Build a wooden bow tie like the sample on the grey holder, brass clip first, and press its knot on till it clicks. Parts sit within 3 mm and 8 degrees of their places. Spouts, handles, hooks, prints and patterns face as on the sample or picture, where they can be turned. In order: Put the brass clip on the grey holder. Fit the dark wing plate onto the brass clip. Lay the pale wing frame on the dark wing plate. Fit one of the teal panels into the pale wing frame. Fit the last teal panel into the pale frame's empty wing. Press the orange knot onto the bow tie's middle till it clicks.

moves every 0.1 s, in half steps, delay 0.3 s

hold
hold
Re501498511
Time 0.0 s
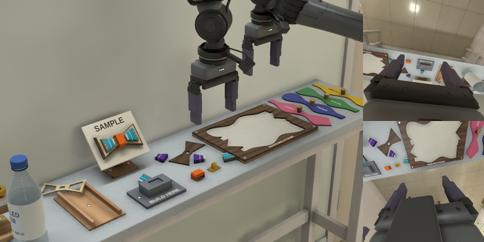C526 R550649640500600500578500563094e633621619 L513645560500600500422500437094e495547495

hold
Re500496512
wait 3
B501500498
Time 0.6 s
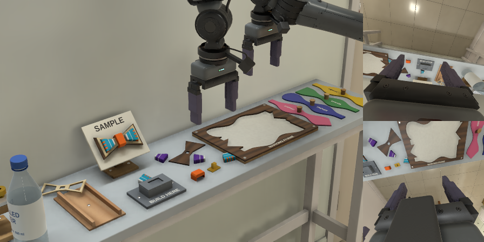C526 R550649640500600500578500563094e633621621 L513645560500600500422500437094e495547495

B504502488
B510504473
B516507458
B521508446
B524509437
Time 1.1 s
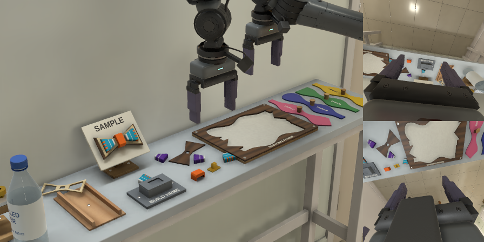C526 R551649642500600500579500561094e633621621 L513645563500600500421500439094e494547498

B526510433
B526510433
B524509436
B521508443
B518507453
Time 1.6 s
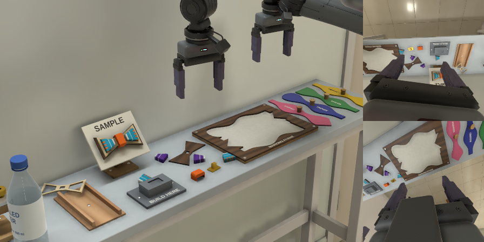C526 R562649665500600500591500542094e637621626 L506645597500600500409500458094e474547534

B513505467
B506502483
hold
hold
hold
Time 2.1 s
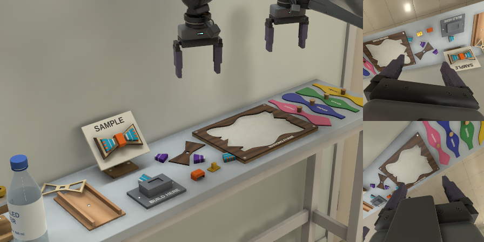C526 R573649682500600500597500525094e641621629 L506645625500600500403500475094e463547572

hold
hold
L502510499500502500500
L504524495500508500500
L509546491500518500500
L514566488500528500460
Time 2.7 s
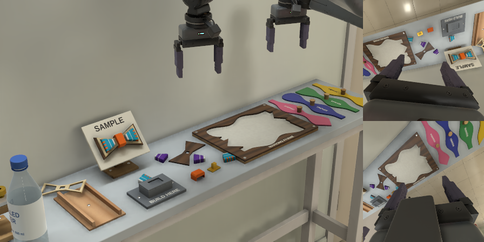C526 R574649681500600500597500525094e641621629 L507645624500600500403500475094e463547573

L517582486500540500460
L519592485500550500460
L520594482500558500460e509552525
L520594482502562499460e512558518
L518596483502560499466e514550526
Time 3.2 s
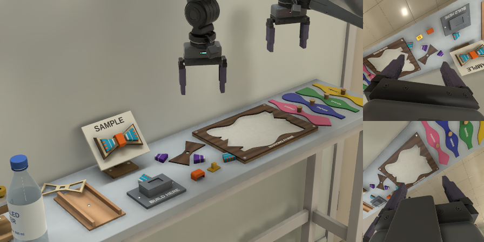C526 R574649681500600500597500524094e641621629 L510660622500600500400500497087e464551579

L516594487502556499500e518552529
L514592488500550500500e521560523
L512588489500542500500e522554524
L508568493502528499500e520536523
L504544498502516499500e513524516
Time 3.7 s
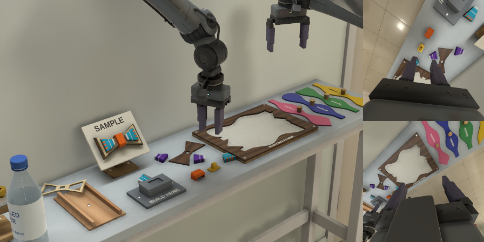C526 R574649681500600500597500524094e641621629 L515686617500600500414500551030e468566587

L499524498
L500512500
hold
hold
L500500500
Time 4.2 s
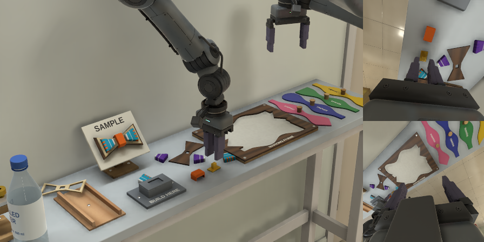C526 R574649681500600500597500524094e641621629 L517703616500600500428500570024e472576592

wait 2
L499512498
L499524498
L499528498498500501500
L498524501
L500518500
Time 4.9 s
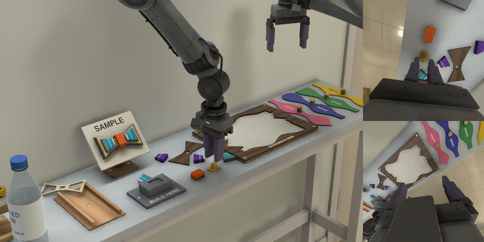C526 R574649681500600500597500524094e641621629 L516705616500600500428500570024e472577592

L500512500
hold
hold
L502500499500500500476
hold
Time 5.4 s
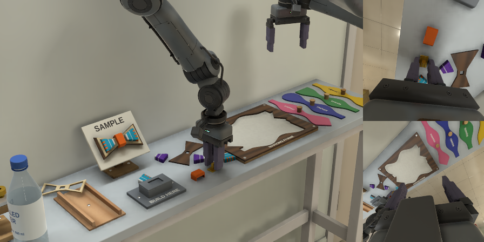C526 R574649681500600500597500524094e641621629 L516711616500600500428500570024e475581594

hold
hold
hold
hold
hold
hold
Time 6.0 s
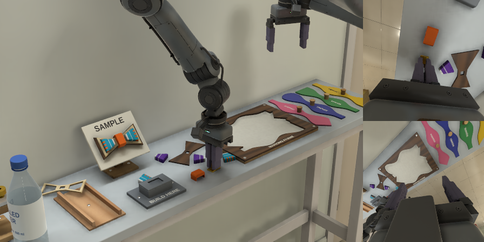C526 R574649681500600500597500524094e641621629 L516711615500600500428500570008e475581594

L500492500
L497480499
L491458496500502500500
L482442487
L460442472500504500500
L439452456500506500500
L427470444500506500500e474462405
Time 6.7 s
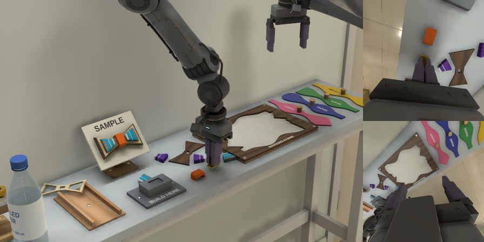C526 R574649681500600500597500524094e641621629 L516706615500600500429500570007e473578592

L420488441500508500500
L418498437500508500500
L418500442500506500500
L418506442500506500500
L425512445501506502500
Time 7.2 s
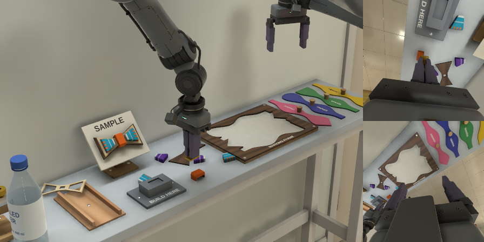C526 R574649681500600500597500524094e641621629 L499695602500600499433500574007e465566571

L447518461
L470522478
L486518492500500500500
L496510497
L500506500
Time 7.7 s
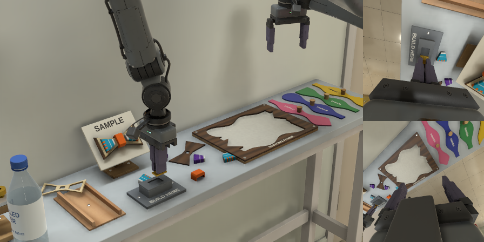C526 R574649681500600500597500524094e641621629 L479698588500600500437500577007e464560558

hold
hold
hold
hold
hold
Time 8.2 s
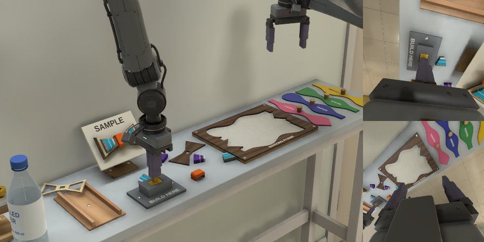C526 R574649681500600500597500524094e641621629 L477700587499600500437500577000e464561558

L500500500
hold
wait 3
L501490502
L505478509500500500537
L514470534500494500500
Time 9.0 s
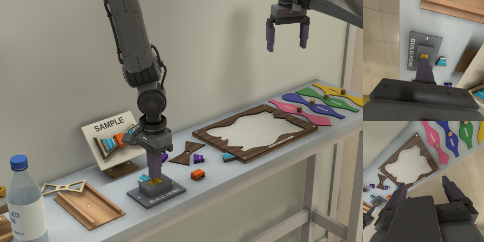C526 R574649681500600500597500524094e641621629 L477700587500600500437500577000e464561558

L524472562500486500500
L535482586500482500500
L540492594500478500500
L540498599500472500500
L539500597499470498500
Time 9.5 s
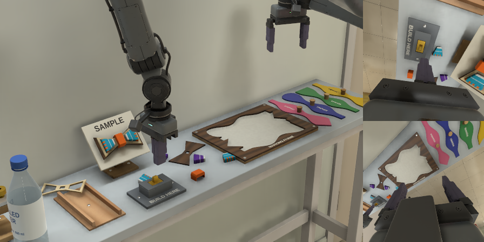C526 R574649681500600500597500524094e641621629 L481694596499600500431500573003e464560559

L540502599500470500500e515528583
L540506599500472500500e520524587
L536524592500476500500
L531540579500478500500
L522546549500484500500
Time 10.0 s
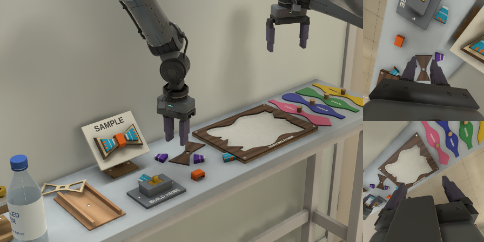C526 R574649681500600500597500524094e641621629 L492694624500600500415500552037e466568578

L511544524502492499500
L503530505
L500516500
hold
hold
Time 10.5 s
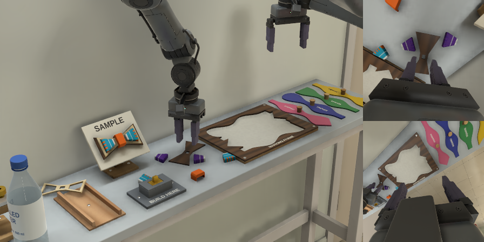C526 R574649681500600500597500524094e641621629 L498704639500600500408500539037e474578595

hold
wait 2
L500512500
L500524500498498501500
L502528499
L501526502
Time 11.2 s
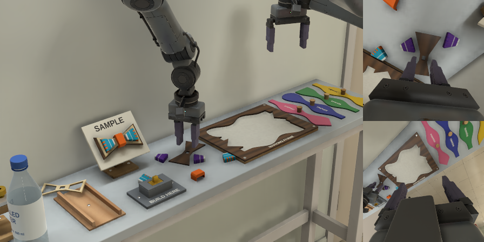C526 R574649681500600500597500524094e641621629 L498706639500600501408500539037e475579596

L498518501
L500512500
hold
hold
L500500500500500500479
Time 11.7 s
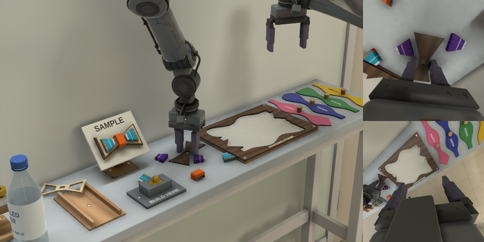C526 R574649681500600500597500524094e641621629 L498712639500600500408500538037e478583598

hold
hold
hold
hold
hold
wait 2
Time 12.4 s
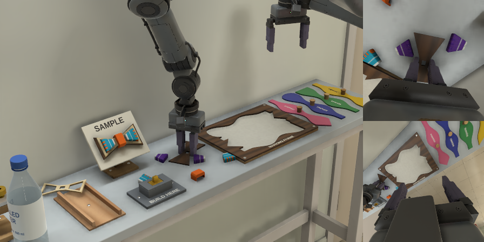C526 R574649681500600500597500524094e641621629 L498713639500600500408500538026e478584598

L500490500
L500478500
L496458497500504500500
L496440489500510500500e472458479
L486430466500514500500e463446461
L477432444500518500500e461446441
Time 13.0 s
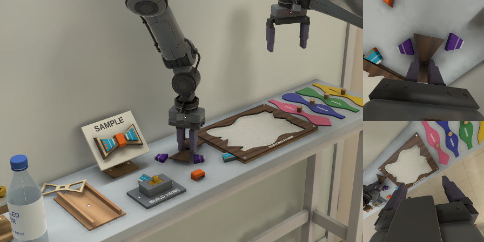C526 R574649681500600500597500524094e641621629 L498709639500600500408500538025e477582597

L470454423499522498500
L467476413499524498500
L465492405500526500500
L462500405500526500500
L461502407500524500500
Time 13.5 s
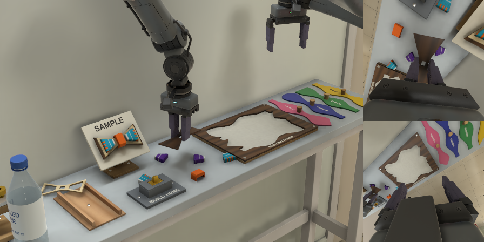C526 R574649681500600500597500524094e641621629 L492693625500600500416500553025e467569584

L463502406500524500500
L464506408500520500500
L467512413500516500500
L475520441500512500500
L485524465500508500500
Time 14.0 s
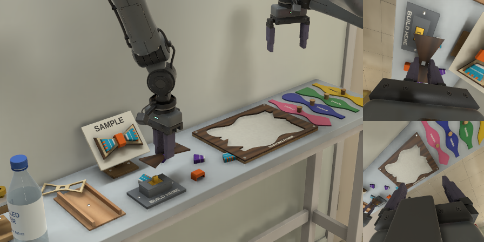C526 R574649681500600500597500524094e641621629 L482693599500600500431500572025e464561563

L494518485
L497510495
L500506500
hold
hold
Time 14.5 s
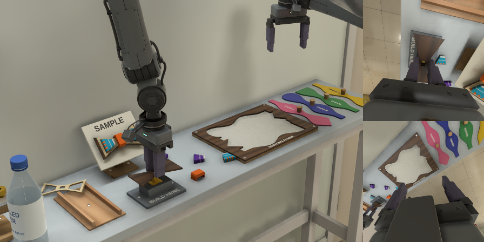C526 R574649681500600500597500524094e641621629 L477698587500600500437500577025e464560556

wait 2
L498502501
L496504500498500501500
L497508499
L499512498
L499518498
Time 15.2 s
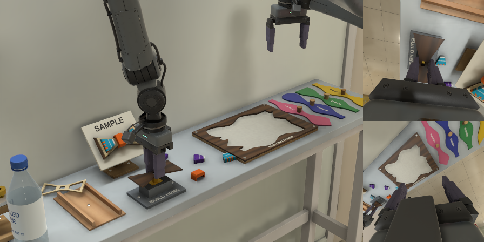C526 R574649681500600500597500524094e641621629 L477699587500600500436500577025e464561557

L500520500
L500516500
L500508500
hold
hold
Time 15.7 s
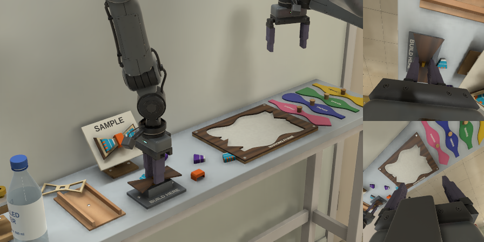C526 R574649681500600500597500524094e641621629 L477703587500600499436500577025e464563560

L500500500500500500510
L500500500500500500507
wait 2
L500498500
L500490500
L497478499500502500536
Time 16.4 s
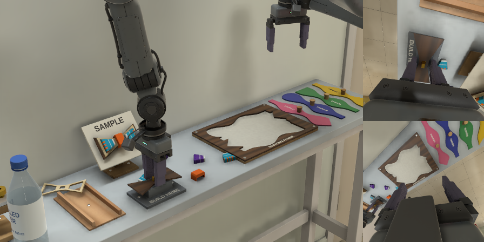C526 R574649681500600500597500524094e641621629 L477704587500600499436500577034e464564560

L479462500502506499500
L457452501503510496500
L431462499503516494500
L410478499505522493500
L402490499507526492500
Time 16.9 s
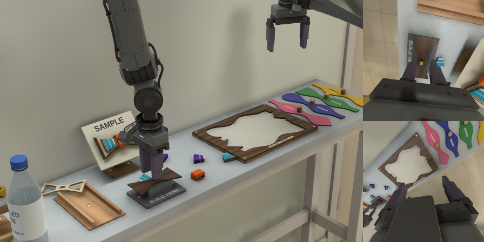C526 R574649681500600500597500524094e641621629 L474697586500600500439500579042e464560557

L400496500506526490500
L401500497507528492500
L402504499507526492500
L406514499506522494500
L415524503506520494500
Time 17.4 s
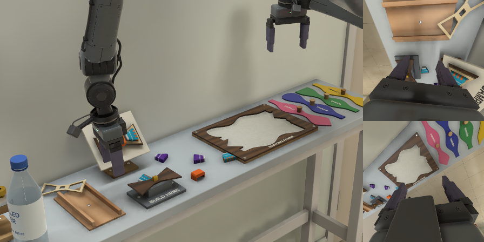C526 R574649681500600500597500524094e641621629 L448693586509600504458500591068e464557553

L445530503505514497500
L474532503
L492524498500502500500
L497512499
L498504501
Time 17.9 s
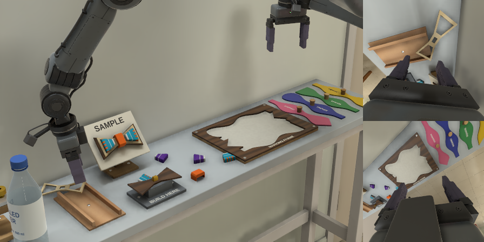C526 R574649681500600500597500524094e641621629 L428698587515599508476496597068e465568565

hold
L500502500
hold
hold
hold
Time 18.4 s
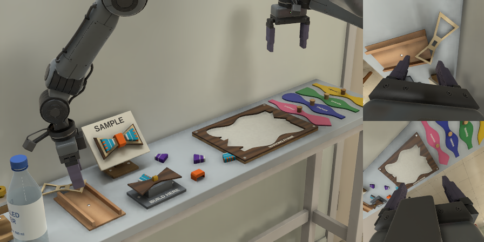C526 R574649681500600500597500524094e641621629 L427701587516598507476497597068e467573567

L502512499
L503524501
L505528504
L504524503501498502500
L503518501
L502512499
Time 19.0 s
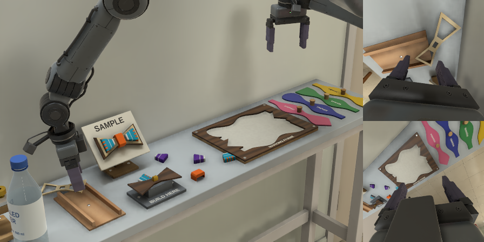C526 R574649681500600500597500524094e641621629 L427704586516598507476497597068e468576568

hold
hold
L500500500500500500474
hold
hold
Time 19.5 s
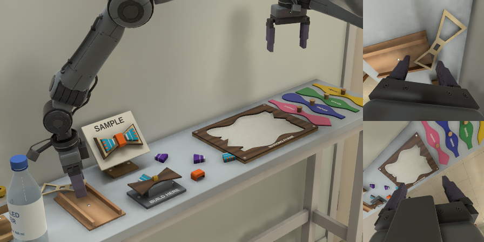C526 R574649681500600500597500524094e641621629 L428708587515599508475496597068e469580570

hold
hold
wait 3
L500492500
L501480502
L505458502498494501500
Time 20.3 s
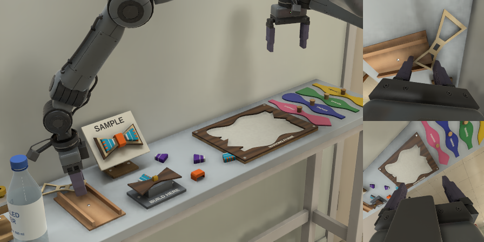C526 R574649681500600500597500524094e641621629 L428708587515599508475496597052e469580570

L519442501496486502500
L548440504497478504500
L575450509497472504500
L593470511496466505500
L601488514494462506500
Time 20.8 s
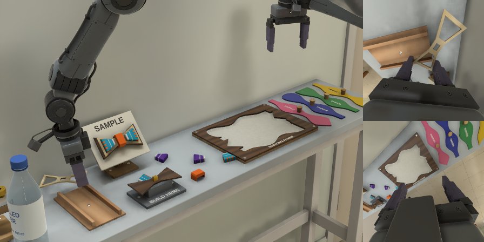C526 R574649681500600500597500524094e641621629 L430700587513599507470497595052e465569564

L605498513494460506500
L602502513494458506500
L602502513493458504500
L602502513493462504500
L598508513495468503500e497516529
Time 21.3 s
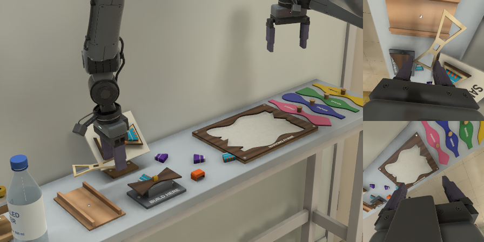C526 R574649681500600500597500524094e641621629 L455692590505600506441498580052e464556552

L590514510494472501500
L564518509496480500500
L539524501497490499500
L517520502500496500500
L504512503
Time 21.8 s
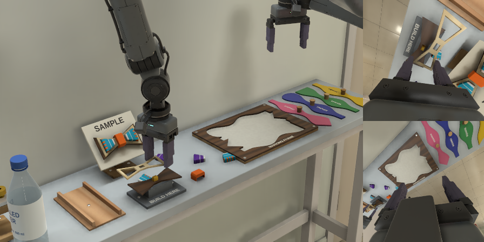C526 R574649681500600500597500524094e641621629 L482694594500600501417499556052e464560557

L500506500
L499502498
hold
hold
hold
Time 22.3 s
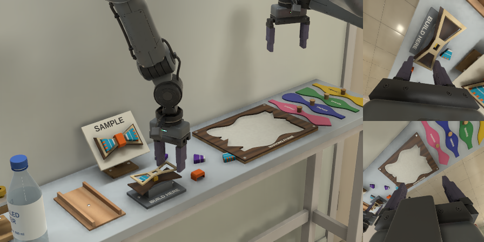C526 R574649681500600500597500524094e641621629 L487698594500600500414500552052e464564562

L499502498
L499506498499498503500
L500508500
L500510500
L500514500
L500518500
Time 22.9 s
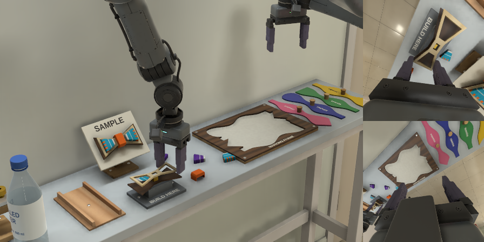C526 R574649681500600500597500524094e641621629 L487699594499600500414499551052e464564562

L500514500
L500506500
hold
hold
L500500500500500500510
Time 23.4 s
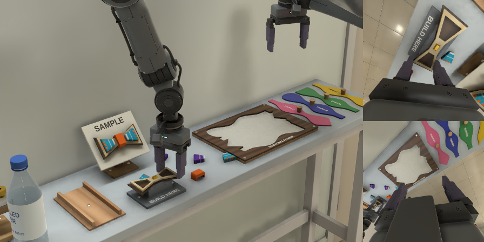C526 R574649681500600500597500524094e641621629 L487703594499600500414499551052e465567564

L500500500500500500507
hold
hold
L500498500
L500490500
L505480504
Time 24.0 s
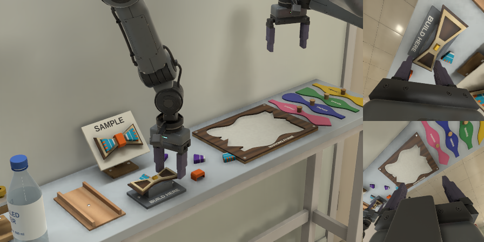C526 R574649681500600500597500524094e641621629 L487703594499600500414499551061e465567564

L522474520500506500500
L542474539499514498485
L558482557499522498500
L568490563500528500500
L572496566500532500500e513530570
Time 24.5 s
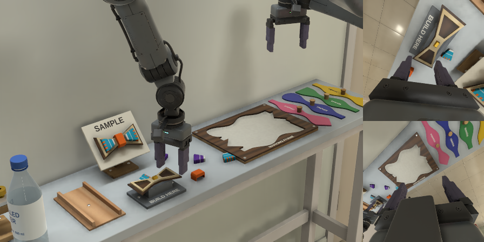C526 R574649681500600500597500524094e641621629 L489699595499600500415499552059e465565563

L572500566500536500500e517530577
L573502567500536500500e523532581
L572506566500534500500e530532580
L568516563500530500500e536534578
L560528556500526500500
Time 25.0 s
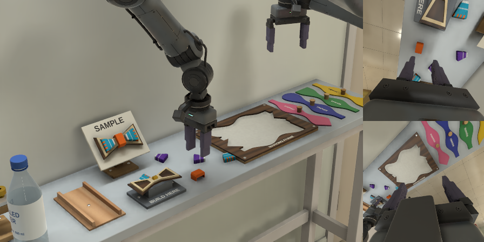C526 R574649681500600500597500524094e641621629 L507696613499600500433500574044e467572579

L540532535499516498500
L519532515499508498500
L504524503
L500512500
L500504500
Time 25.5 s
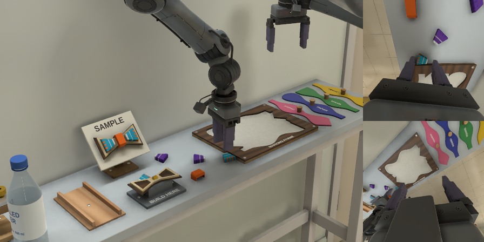C526 R574649681500600500597500524094e641621629 L524702628500600500454500589044e477581598

hold
hold
hold
hold
L500512500
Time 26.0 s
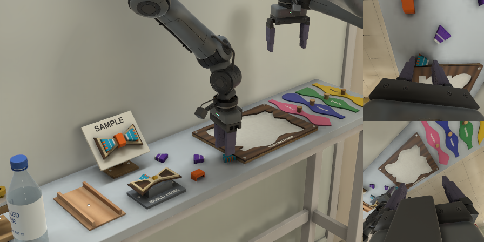C526 R574649681500600500597500524094e641621629 L525705628500600500455500589044e478583599

L503524501501502502500
L504526500
L502522499
L498518501502500499500
L500512500
hold
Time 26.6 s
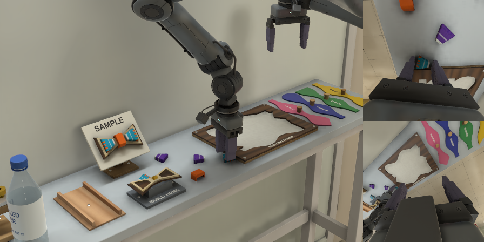C526 R574649681500600500597500524094e641621629 L525710628499600500456500590044e480586600

hold
L498500501500500500460
L498500501500500500460
L500500500500500500460
L500500500500500500461
hold
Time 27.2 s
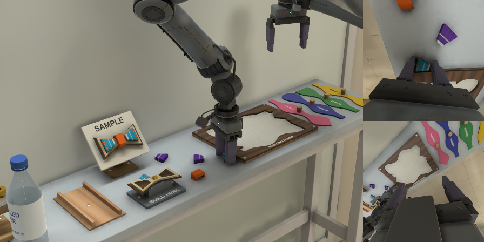C526 R574649681500600500597500524094e641621629 L525712628500600501456499590044e481587600

hold
hold
hold
hold
hold
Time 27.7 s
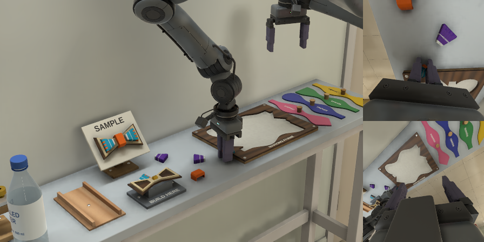C526 R574649681500600500597500524094e641621629 L525712628499600500456499590016e481587600

L500490500
L500478500500502500500
L494454497500510500500e482468496
L487434489499520498500e470452487
L465430473500530500500
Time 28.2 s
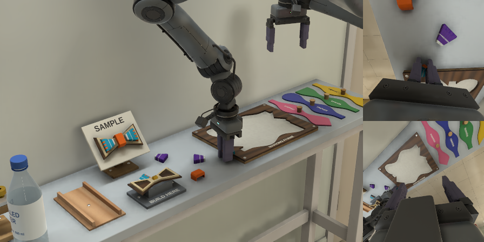C526 R574649681500600500597500524094e641621629 L525711628500600501456499590016e481587600

L445438453498540501500
L431460440498548501500
L422484436500552500500
L420496432499556498500
L420500432500558500500
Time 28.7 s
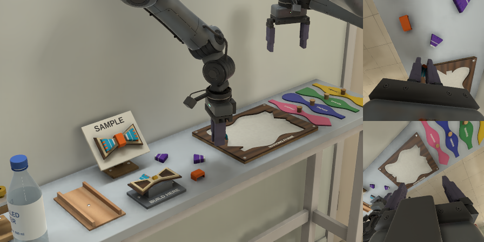C526 R574649681500600500597500524094e641621629 L518695623499600501478499597016e471574592

L418500433500558500500
L417500431500558500500
L416500434500556500500
L418502433500552500500
L419508435500546500500
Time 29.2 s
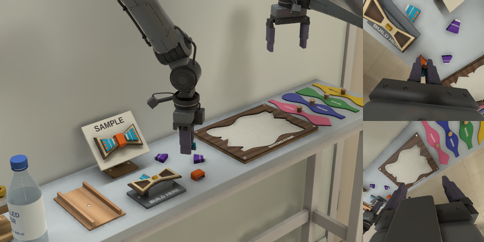C526 R574649681500600500597500524094e641621629 L496693604500600500530500595016e464563569

L424514439501540502500
L444520455501528502500
L467526472500516500500
L487522489500508500500
L498514496
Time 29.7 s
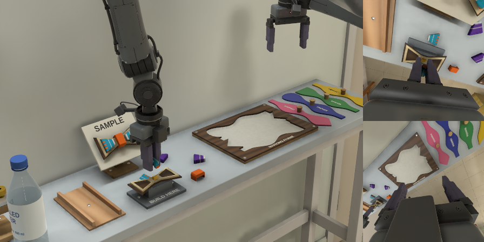C526 R574649681500600500597500524094e641621629 L473694586500600500570500571016e464557554

L500506500
hold
hold
hold
hold
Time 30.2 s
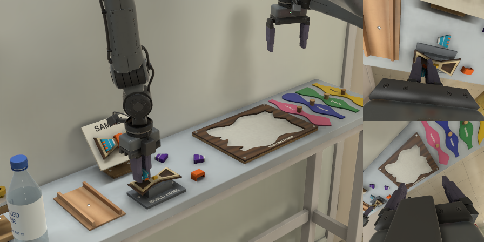C526 R574649681500600500597500524094e641621629 L469699582500600500575500566016e464559555

L500506500500502500500
L500512500e502514504
L502512499498502501500
L502508499
L499504503
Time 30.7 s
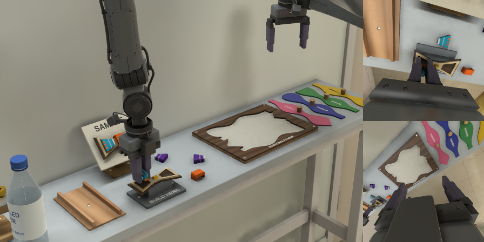C526 R574649681500600500597500524094e641621629 L469700582500600501576500565016e464559556

L500502500500500500518
hold
hold
hold
hold
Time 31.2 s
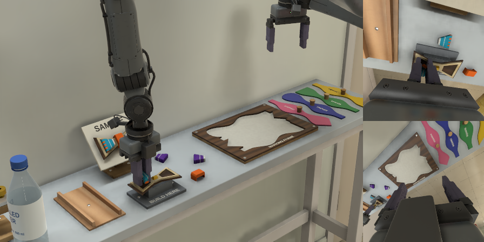C526 R574649681500600500597500524094e641621629 L469702582499600500576501565016e464561557

hold
hold
hold
hold
hold
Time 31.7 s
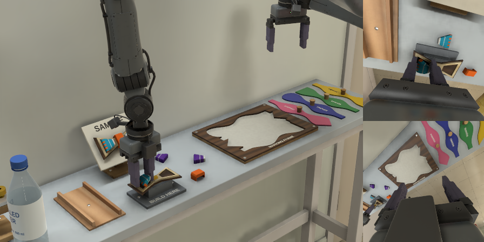C526 R574649681500600500597500524094e641621629 L469702582499600500576501565034e464561557

hold
hold
hold
hold
hold
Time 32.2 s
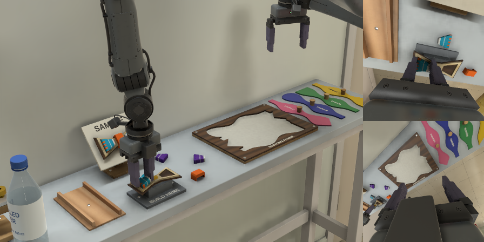C526 R574649681500600500597500524094e641621629 L469702582499600500576501565034e464561557

hold
hold
L497500499
hold
L497500499
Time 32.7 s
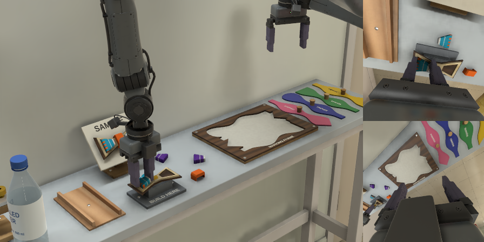C526 R574649681500600500597500524094e641621629 L469702582499600500576501565034e464561557

hold
hold
L501500502
hold
hold
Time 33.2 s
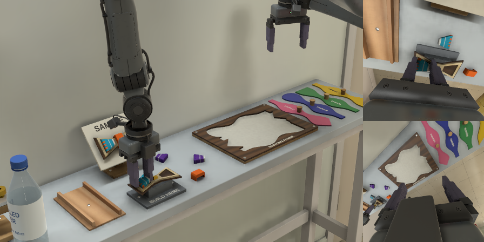C526 R574649681500600500597500524094e641621629 L468702582499600500576501565034e464561557

hold
hold
hold
hold
hold
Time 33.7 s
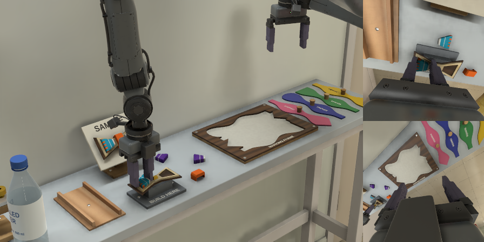C526 R574649681500600500597500524094e641621629 L468702582499600500576501565034e464561557

L501490502
L501480506
L498478530502496499500
L499482557501492497510
L502500574499490498500
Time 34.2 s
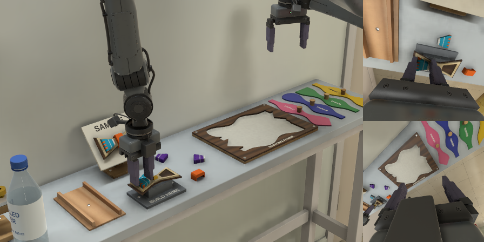C526 R574649681500600500597500524094e641621629 L469700583499600500576501565034e464560556

L502520574498488501500
L501532552500490500500
L500534521500494500500
L499524503
L500512500
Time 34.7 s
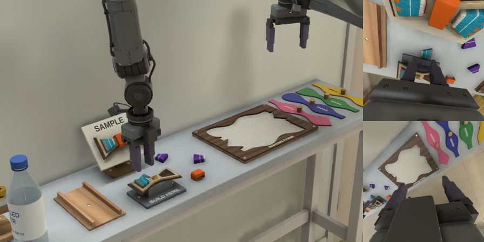C526 R574649681500600500597500524094e641621629 L469700599500600500571500571041e464563563

hold
L500502500
hold
hold
hold
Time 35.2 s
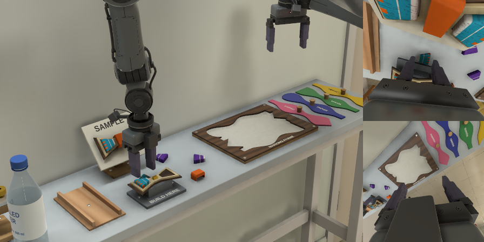C526 R574649681500600500597500524094e641621629 L468705600500600500569500572044e465567567

L502512499
L502522499
L502526499
L498524501500498500500
L500518500
L500512500
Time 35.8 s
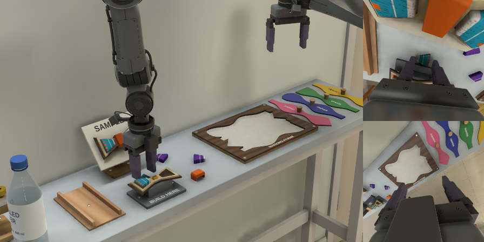C526 R574649681500600500597500524094e641621629 L469708600500600500569500572044e466569569

hold
hold
L500500500500500500460
L500500500500500500460
L500500500500500500460
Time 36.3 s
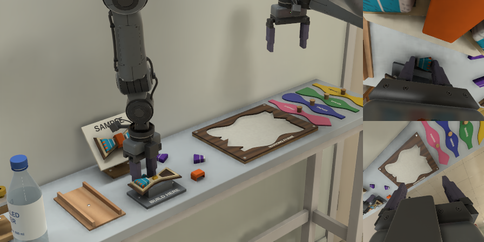C526 R574649681500600500597500524094e641621629 L469712600500600500569500573044e467573571

hold
L500500500500500500460
hold
hold
hold
hold
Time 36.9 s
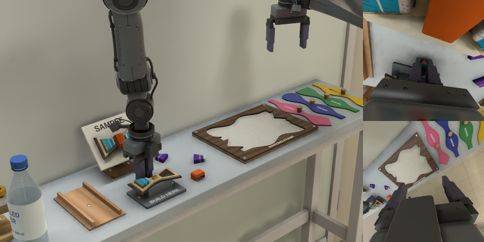C526 R574649681500600500597500524094e641621629 L469712600500600500569500573017e467573571

hold
hold
hold
L500492500
L500482500
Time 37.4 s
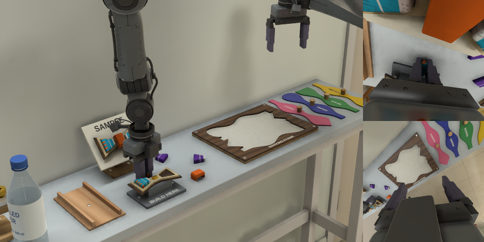C526 R574649681500600500597500524094e641621629 L469712600500600500569500573016e467573571

L500466500500502500500
L507450496500506500500
L520438487500510500500
L537436480500512500500
L553460471500512500500
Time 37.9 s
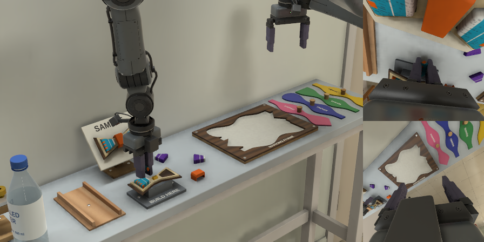C526 R574649681500600500597500524094e641621629 L469706600500600500570500572016e466570569

L563492466499512498500
L549512473
L527518487500502500500
L511516496
L504510498
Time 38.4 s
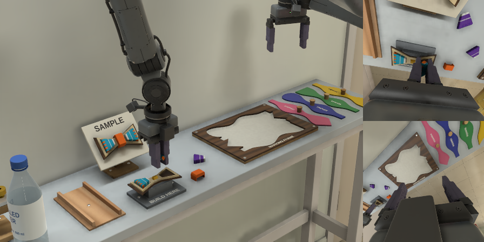C526 R574649681500600500597500524094e641621629 L482696593500600500577500564016e464561559

hold
L498502501
hold
hold
hold
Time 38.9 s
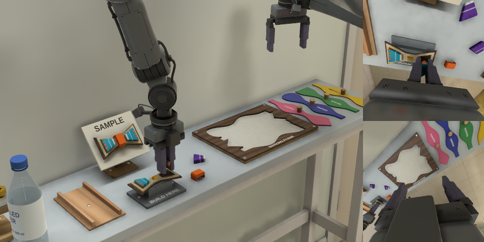C526 R574649681500600500597500524094e641621629 L484699592500600500577500564016e464563560

L500506500502502499500
L500512500
L500512500
L500508500
hold
L500502500500500500518
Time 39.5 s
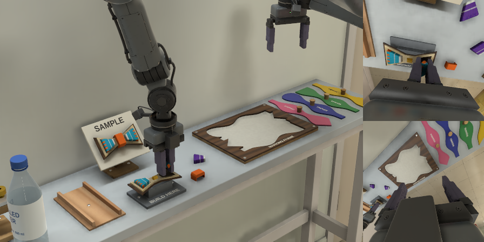C526 R574649681500600500597500524094e641621629 L484701592500600501578499563016e464564561

L500502500
hold
hold
hold
hold
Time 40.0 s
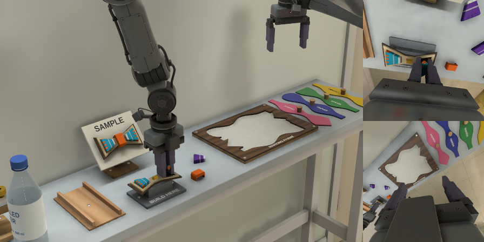C526 R574649681500600500597500524094e641621629 L484702593501600501578499563020e465565562

hold
hold
hold
hold
hold
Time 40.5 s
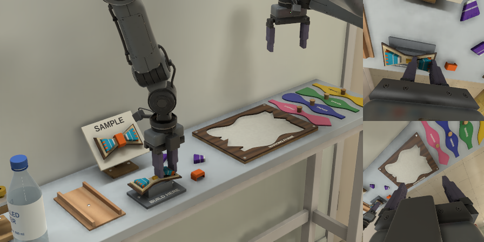C526 R574649681500600500597500524094e641621629 L484702593501600501578499563034e465565562

hold
hold
hold
hold
hold
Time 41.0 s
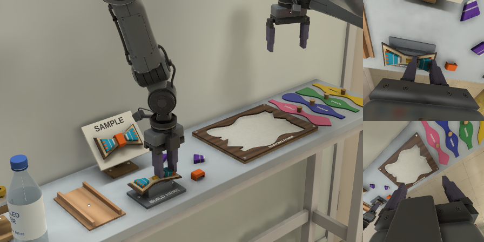C526 R574649681500600500597500524094e641621629 L484702593501600501578499563034e465565562

hold
hold
L501502502
hold
hold
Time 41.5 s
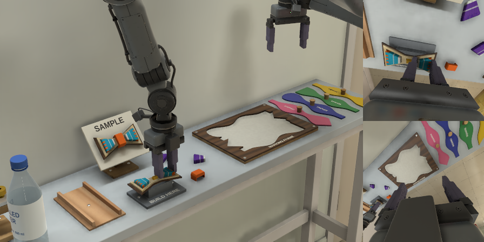C526 R574649681500600500597500524094e641621629 L484702593501600501578499563034e465565562

hold
L500500500500500500500
L500492500
L504484503
L520478512
L542476523500498500515
L562484535
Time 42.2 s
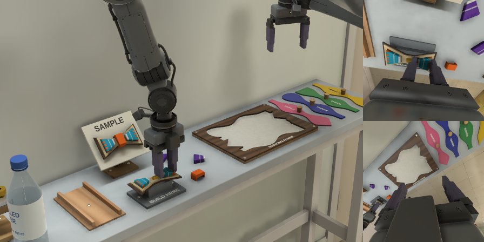C526 R574649681500600500597500524094e641621629 L484701592500600500578500563034e465565561

L572498541500498500500e504524550
L569516540500496500500
L558530535
L535534518498498501500
L515530508
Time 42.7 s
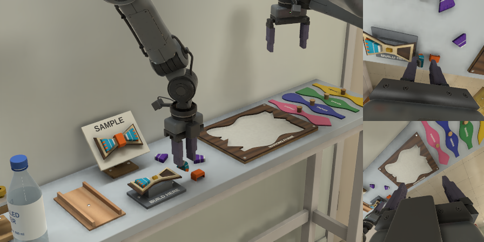C526 R574649681500600500597500524094e641621629 L498697601500600501577499564041e465566566

L503520501
L500510500
hold
hold
hold
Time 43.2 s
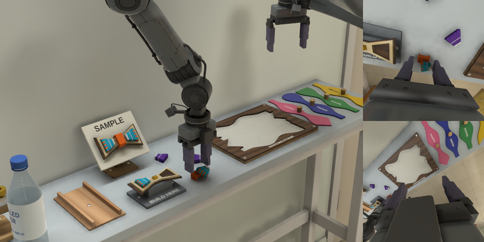C526 R574649681500600500597500524094e641621629 L505705604500600500576500565049e468574576

hold
hold
hold
hold
hold
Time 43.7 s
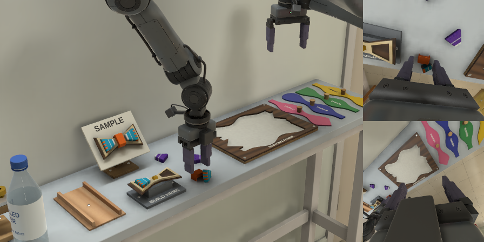C526 R574649681500600500597500524094e641621629 L505705604500600500576500565049e468575576

hold
hold
hold
hold
hold
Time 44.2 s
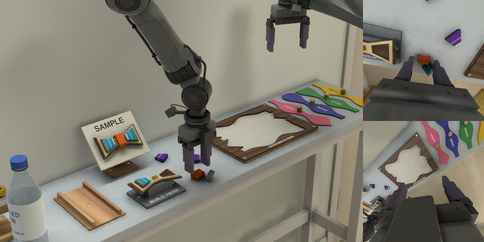C526 R574649681500600500597500524094e641621629 L505705604500600500576500565049e468575576

hold
hold
hold
hold
L502490499
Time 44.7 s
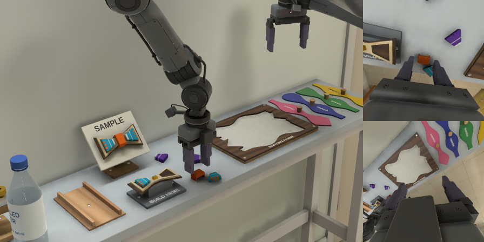C526 R574649681500600500597500524094e641621629 L505705604500600500576500565049e468575576

L504480498500496500500
L512478498500474500500
L525482496500450500500
L531490494500432500500
L530498493500422500500
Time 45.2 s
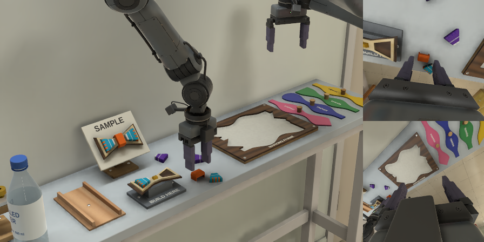C526 R574649681500600500597500524094e641621629 L505702604500600500573500569049e467573575

L531504494499418498500
L529510495500424500500
L523516497500444500500e507518510
L514520497500464500500e507514512
L504516500500482500500
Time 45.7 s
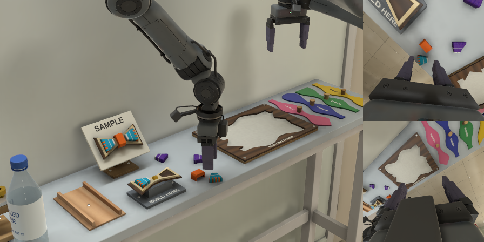C526 R574649681500600500597500524094e641621629 L514701603500600500513500599049e468576573

L501510497
hold
L500502500
hold
hold
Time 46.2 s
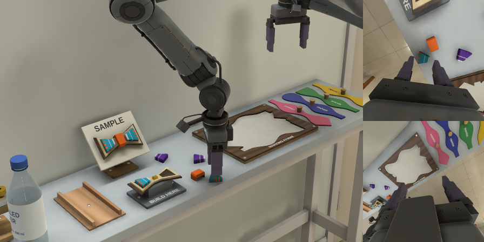C526 R574649681500600500597500524094e641621629 L516705602500600500489500599049e470580575

hold
L499512503500498500500
L499524503
L501526502500498500500
L500524500
L498518501
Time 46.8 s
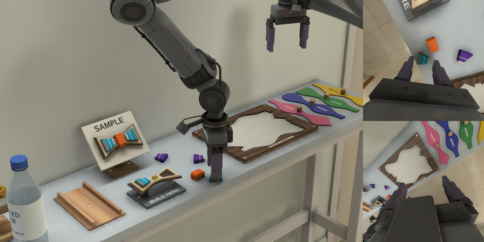C526 R574649681500600500597500524094e641621629 L516707602500600500488500599049e470580576

L500512500
hold
hold
L500500500500498500460
L500500500500498500460
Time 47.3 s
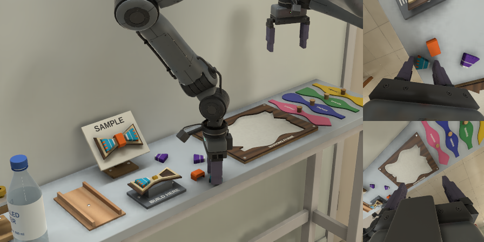C526 R574649681500600500597500524094e641621629 L516712602500600500488500599049e472584578

L500500500500500500460
hold
hold
L500500500500500500462
hold
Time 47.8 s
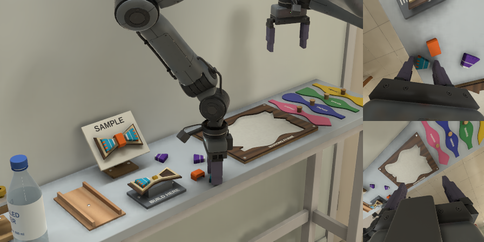C526 R574649681500600500597500524094e641621629 L516712602500600500487500599045e472584578

hold
hold
hold
hold
hold
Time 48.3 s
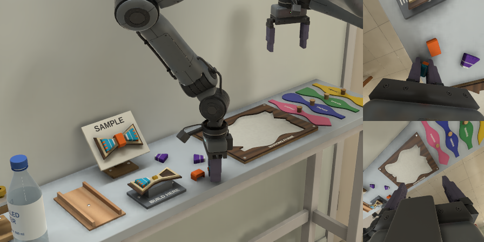C526 R574649681500600500597500524094e641621629 L516712602500600500487500599019e472584578

L500492500
L500482500500498500500
L496466500500480500500
L490452499500460500500
L481448494500440500500
L475452491500426500500
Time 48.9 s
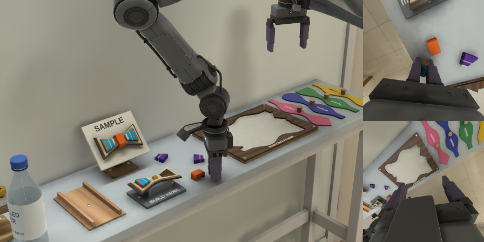C526 R574649681500600500597500524094e641621629 L516710602500600500487500599019e471583577

L466464489500422500500
L462474489500420500500
L459482488500420500500
L459488488500420500500e493472479
L458494486499420498500
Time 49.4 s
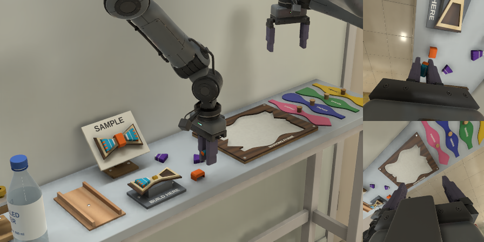C526 R574649681500600500597500524094e641621629 L511697601500600500434500575019e467574567

L457498487499420498500
L453502485498418501500
L451504486500420500500
L447506486500422500500
L448510483500428500500
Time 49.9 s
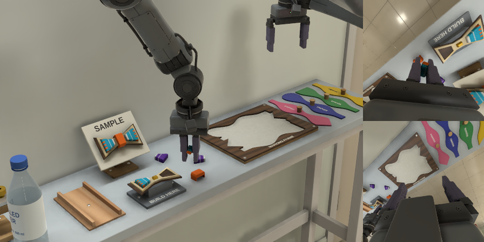C526 R574649681500600500597500524094e641621629 L499694597501600500400501507019e465567560

L459514488500448500500
L475518491500470500500
L487516498500486500500
L497510499
hold
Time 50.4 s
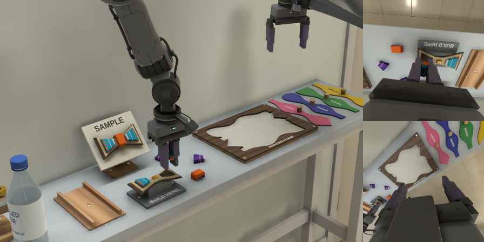C526 R574649681500600500597500524094e641621629 L485697593501600500418501443019e465564556

L500502500
hold
hold
hold
L501506497
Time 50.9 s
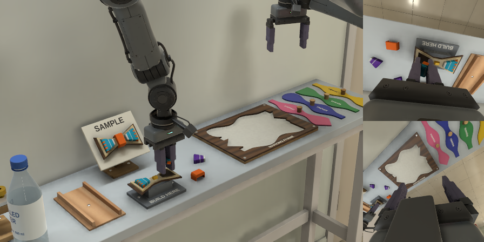C526 R574649681500600500597500524094e641621629 L484699593501600500421501438019e465565557

L501510497501502502500
L502510499
L500508500
L500506500
L500502500500500500517
hold
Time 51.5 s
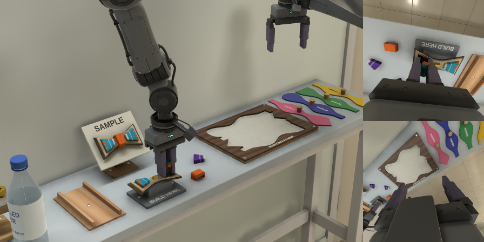C526 R574649681500600500597500524094e641621629 L484701592500600500421500439019e465566557

L500500500
hold
hold
hold
hold
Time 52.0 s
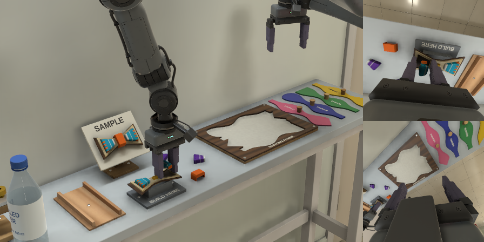C526 R574649681500600500597500524094e641621629 L484702592500600500421500439036e465567558

hold
hold
hold
hold
hold
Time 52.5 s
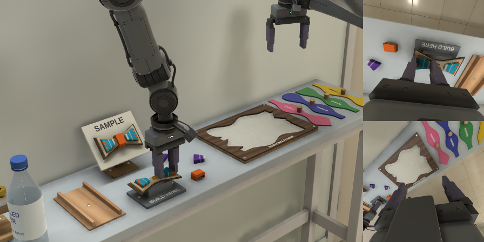C526 R574649681500600500597500524094e641621629 L484702592500600500421500439036e465567558

hold
hold
hold
L500498500
L500490500
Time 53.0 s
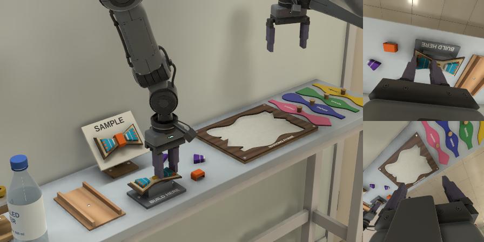C526 R574649681500600500597500524094e641621629 L484702592500600500421500439036e465567558

L504480503500500500513
L517464511
L537456523500498500500
L560470536498496501500
L574494544498494501500
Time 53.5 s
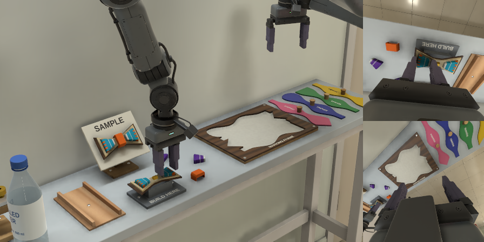C526 R574649681500600500597500524094e641621629 L485698593500600500421500439036e465565557

L572524545500494500500e508548553
L558548532500496500500
L534550520500498500500
L515540506
L501524502
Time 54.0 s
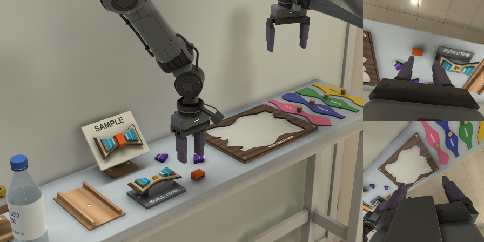C526 R574649681500600500597500524094e641621629 L502697603499600500424500436049e466570563

L500512500
L500504500
hold
hold
hold
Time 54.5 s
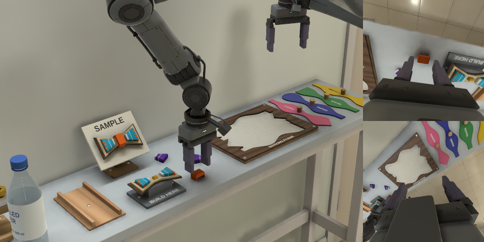C526 R574649681500600500597500524094e641621629 L505705604500600500424499435049e469578569

hold
L500512500
L500524500
L500528500
L500524500
L500518500
L500512500
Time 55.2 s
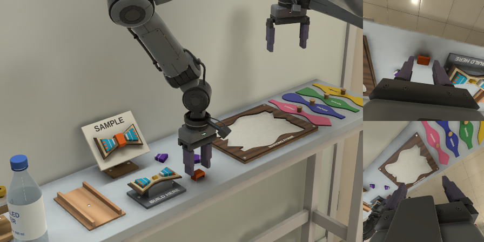C526 R574649681500600500597500524094e641621629 L505707604500600500424499435049e469580570

L500506500
hold
hold
L500500500502500499473
hold
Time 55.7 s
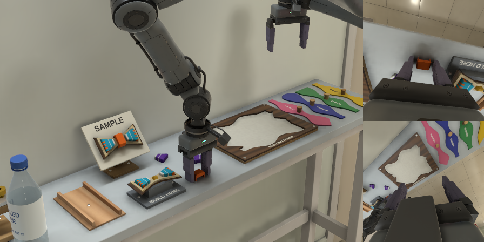C526 R574649681500600500597500524094e641621629 L505712604500600500424500435049e471583571

hold
hold
hold
hold
hold
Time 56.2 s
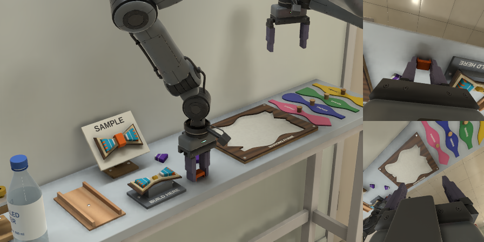C526 R574649681500600500597500524094e641621629 L505712604500600501424500435033e471583571

hold
L500492500
L499480498500504500500
L494460497500522500500
L487442493498542501500
L474440485498564501500
L463450477499578498500
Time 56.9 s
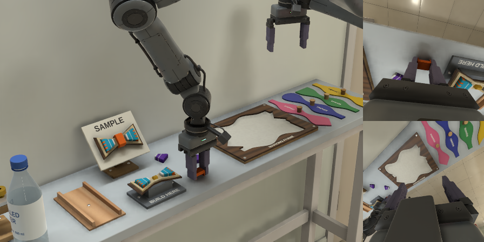C526 R574649681500600500597500524094e641621629 L505710604500600501423500436032e470581570

L454466470499584498500
L452480469500586500500
L450492466500584500500
L447500465500584500500
L441504464500584500500
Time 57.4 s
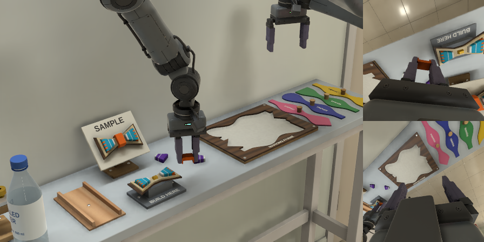C526 R574649681500600500597500524094e641621629 L497696599500600500400500493032e465568562

L441508462500578500500
L451516468500558500500
L468520479500536500500
L486516492501516502500
L496510497
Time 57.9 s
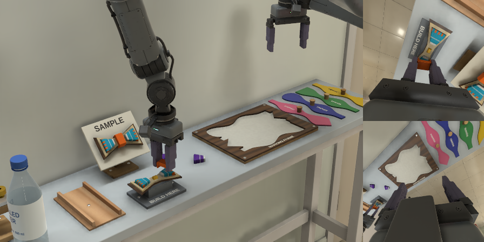C526 R574649681500600500597500524094e641621629 L481696589500600500425500566032e465561555

L500506500500500500500
hold
hold
L500500500
hold
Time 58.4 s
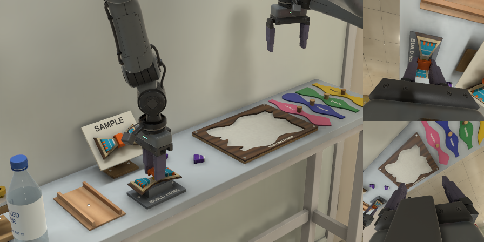C526 R574649681500600500597500524094e641621629 L477700587500600500437500577032e465562555

hold
L501504502
L501508502500502500500
L500510500
L499510498
L500510500e500504512
L500510500
L499508503
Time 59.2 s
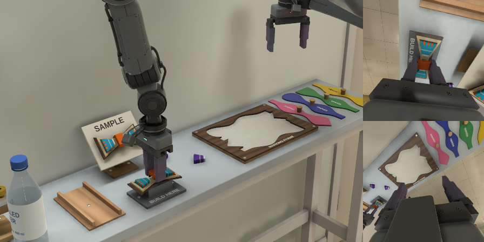C526 R574649681500600500597500524094e641621629 L477701587500600500437500578032e465564555

L499510498
L500514500
L500518500
hold
hold
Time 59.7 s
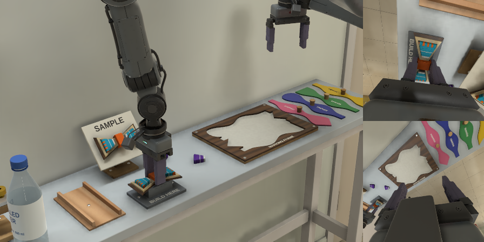C526 R574649681500600500597500524094e641621629 L477703587500600500437500578032e465565557

L500510500
L500504500
L500500500
L500496500
hold
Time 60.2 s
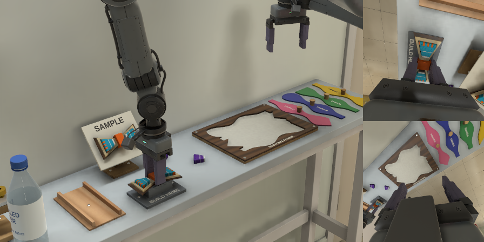C526 R574649681500600500597500524094e641621629 L477703587500600500437500578032e465565557

hold
hold
L500502500
L502504499500498500510
L502504499500498500508
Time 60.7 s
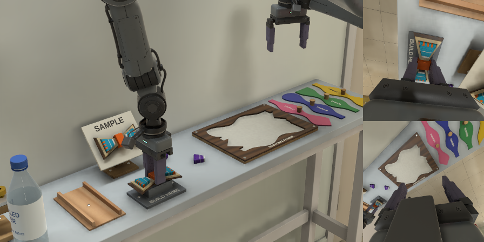C526 R574649681500600500597500524094e641621629 L477702587500600500437500578032e465564557

hold
hold
hold
L500500500
L498498501
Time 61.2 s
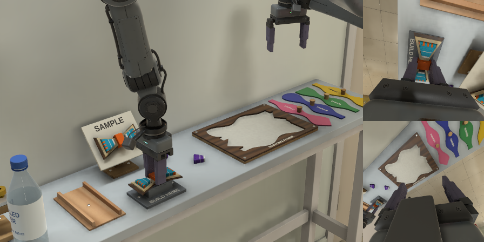C526 R574649681500600500597500524094e641621629 L477703587500600500437500577032e465565557

L498490501
L500476500500500500520
L502452499
L504432495
L515426481
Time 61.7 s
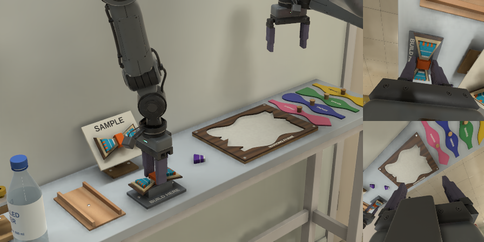C526 R574649681500600500597500524094e641621629 L477701587500600500437500577040e465564557

L528434467
L531460465
L527488470
L516502480
L506504490
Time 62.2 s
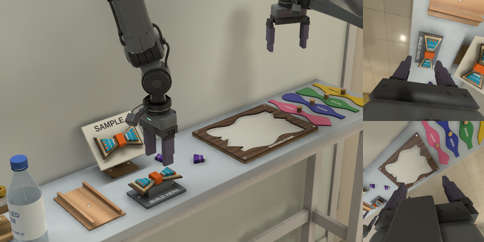C526 R574649681500600500597500524094e641621629 L481684582500600500437500577060e465551546

L501502497
hold
hold
hold
hold
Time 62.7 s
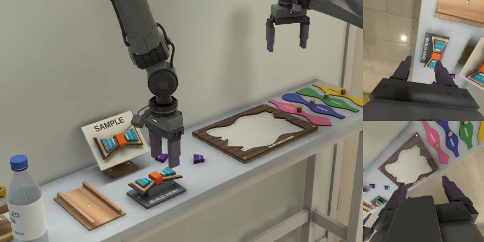C526 R574649681500600500597500524094e641621629 L484684578500600500437500577060e465549544

hold
hold
hold
hold
hold
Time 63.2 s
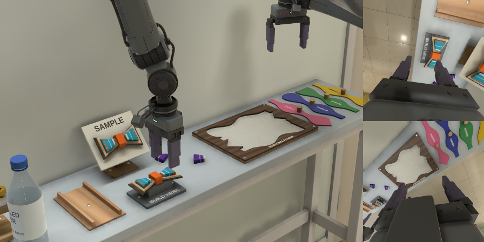C526 R574649681500600500597500524094e641621629 L484684578500600500437500577060e465549544

done
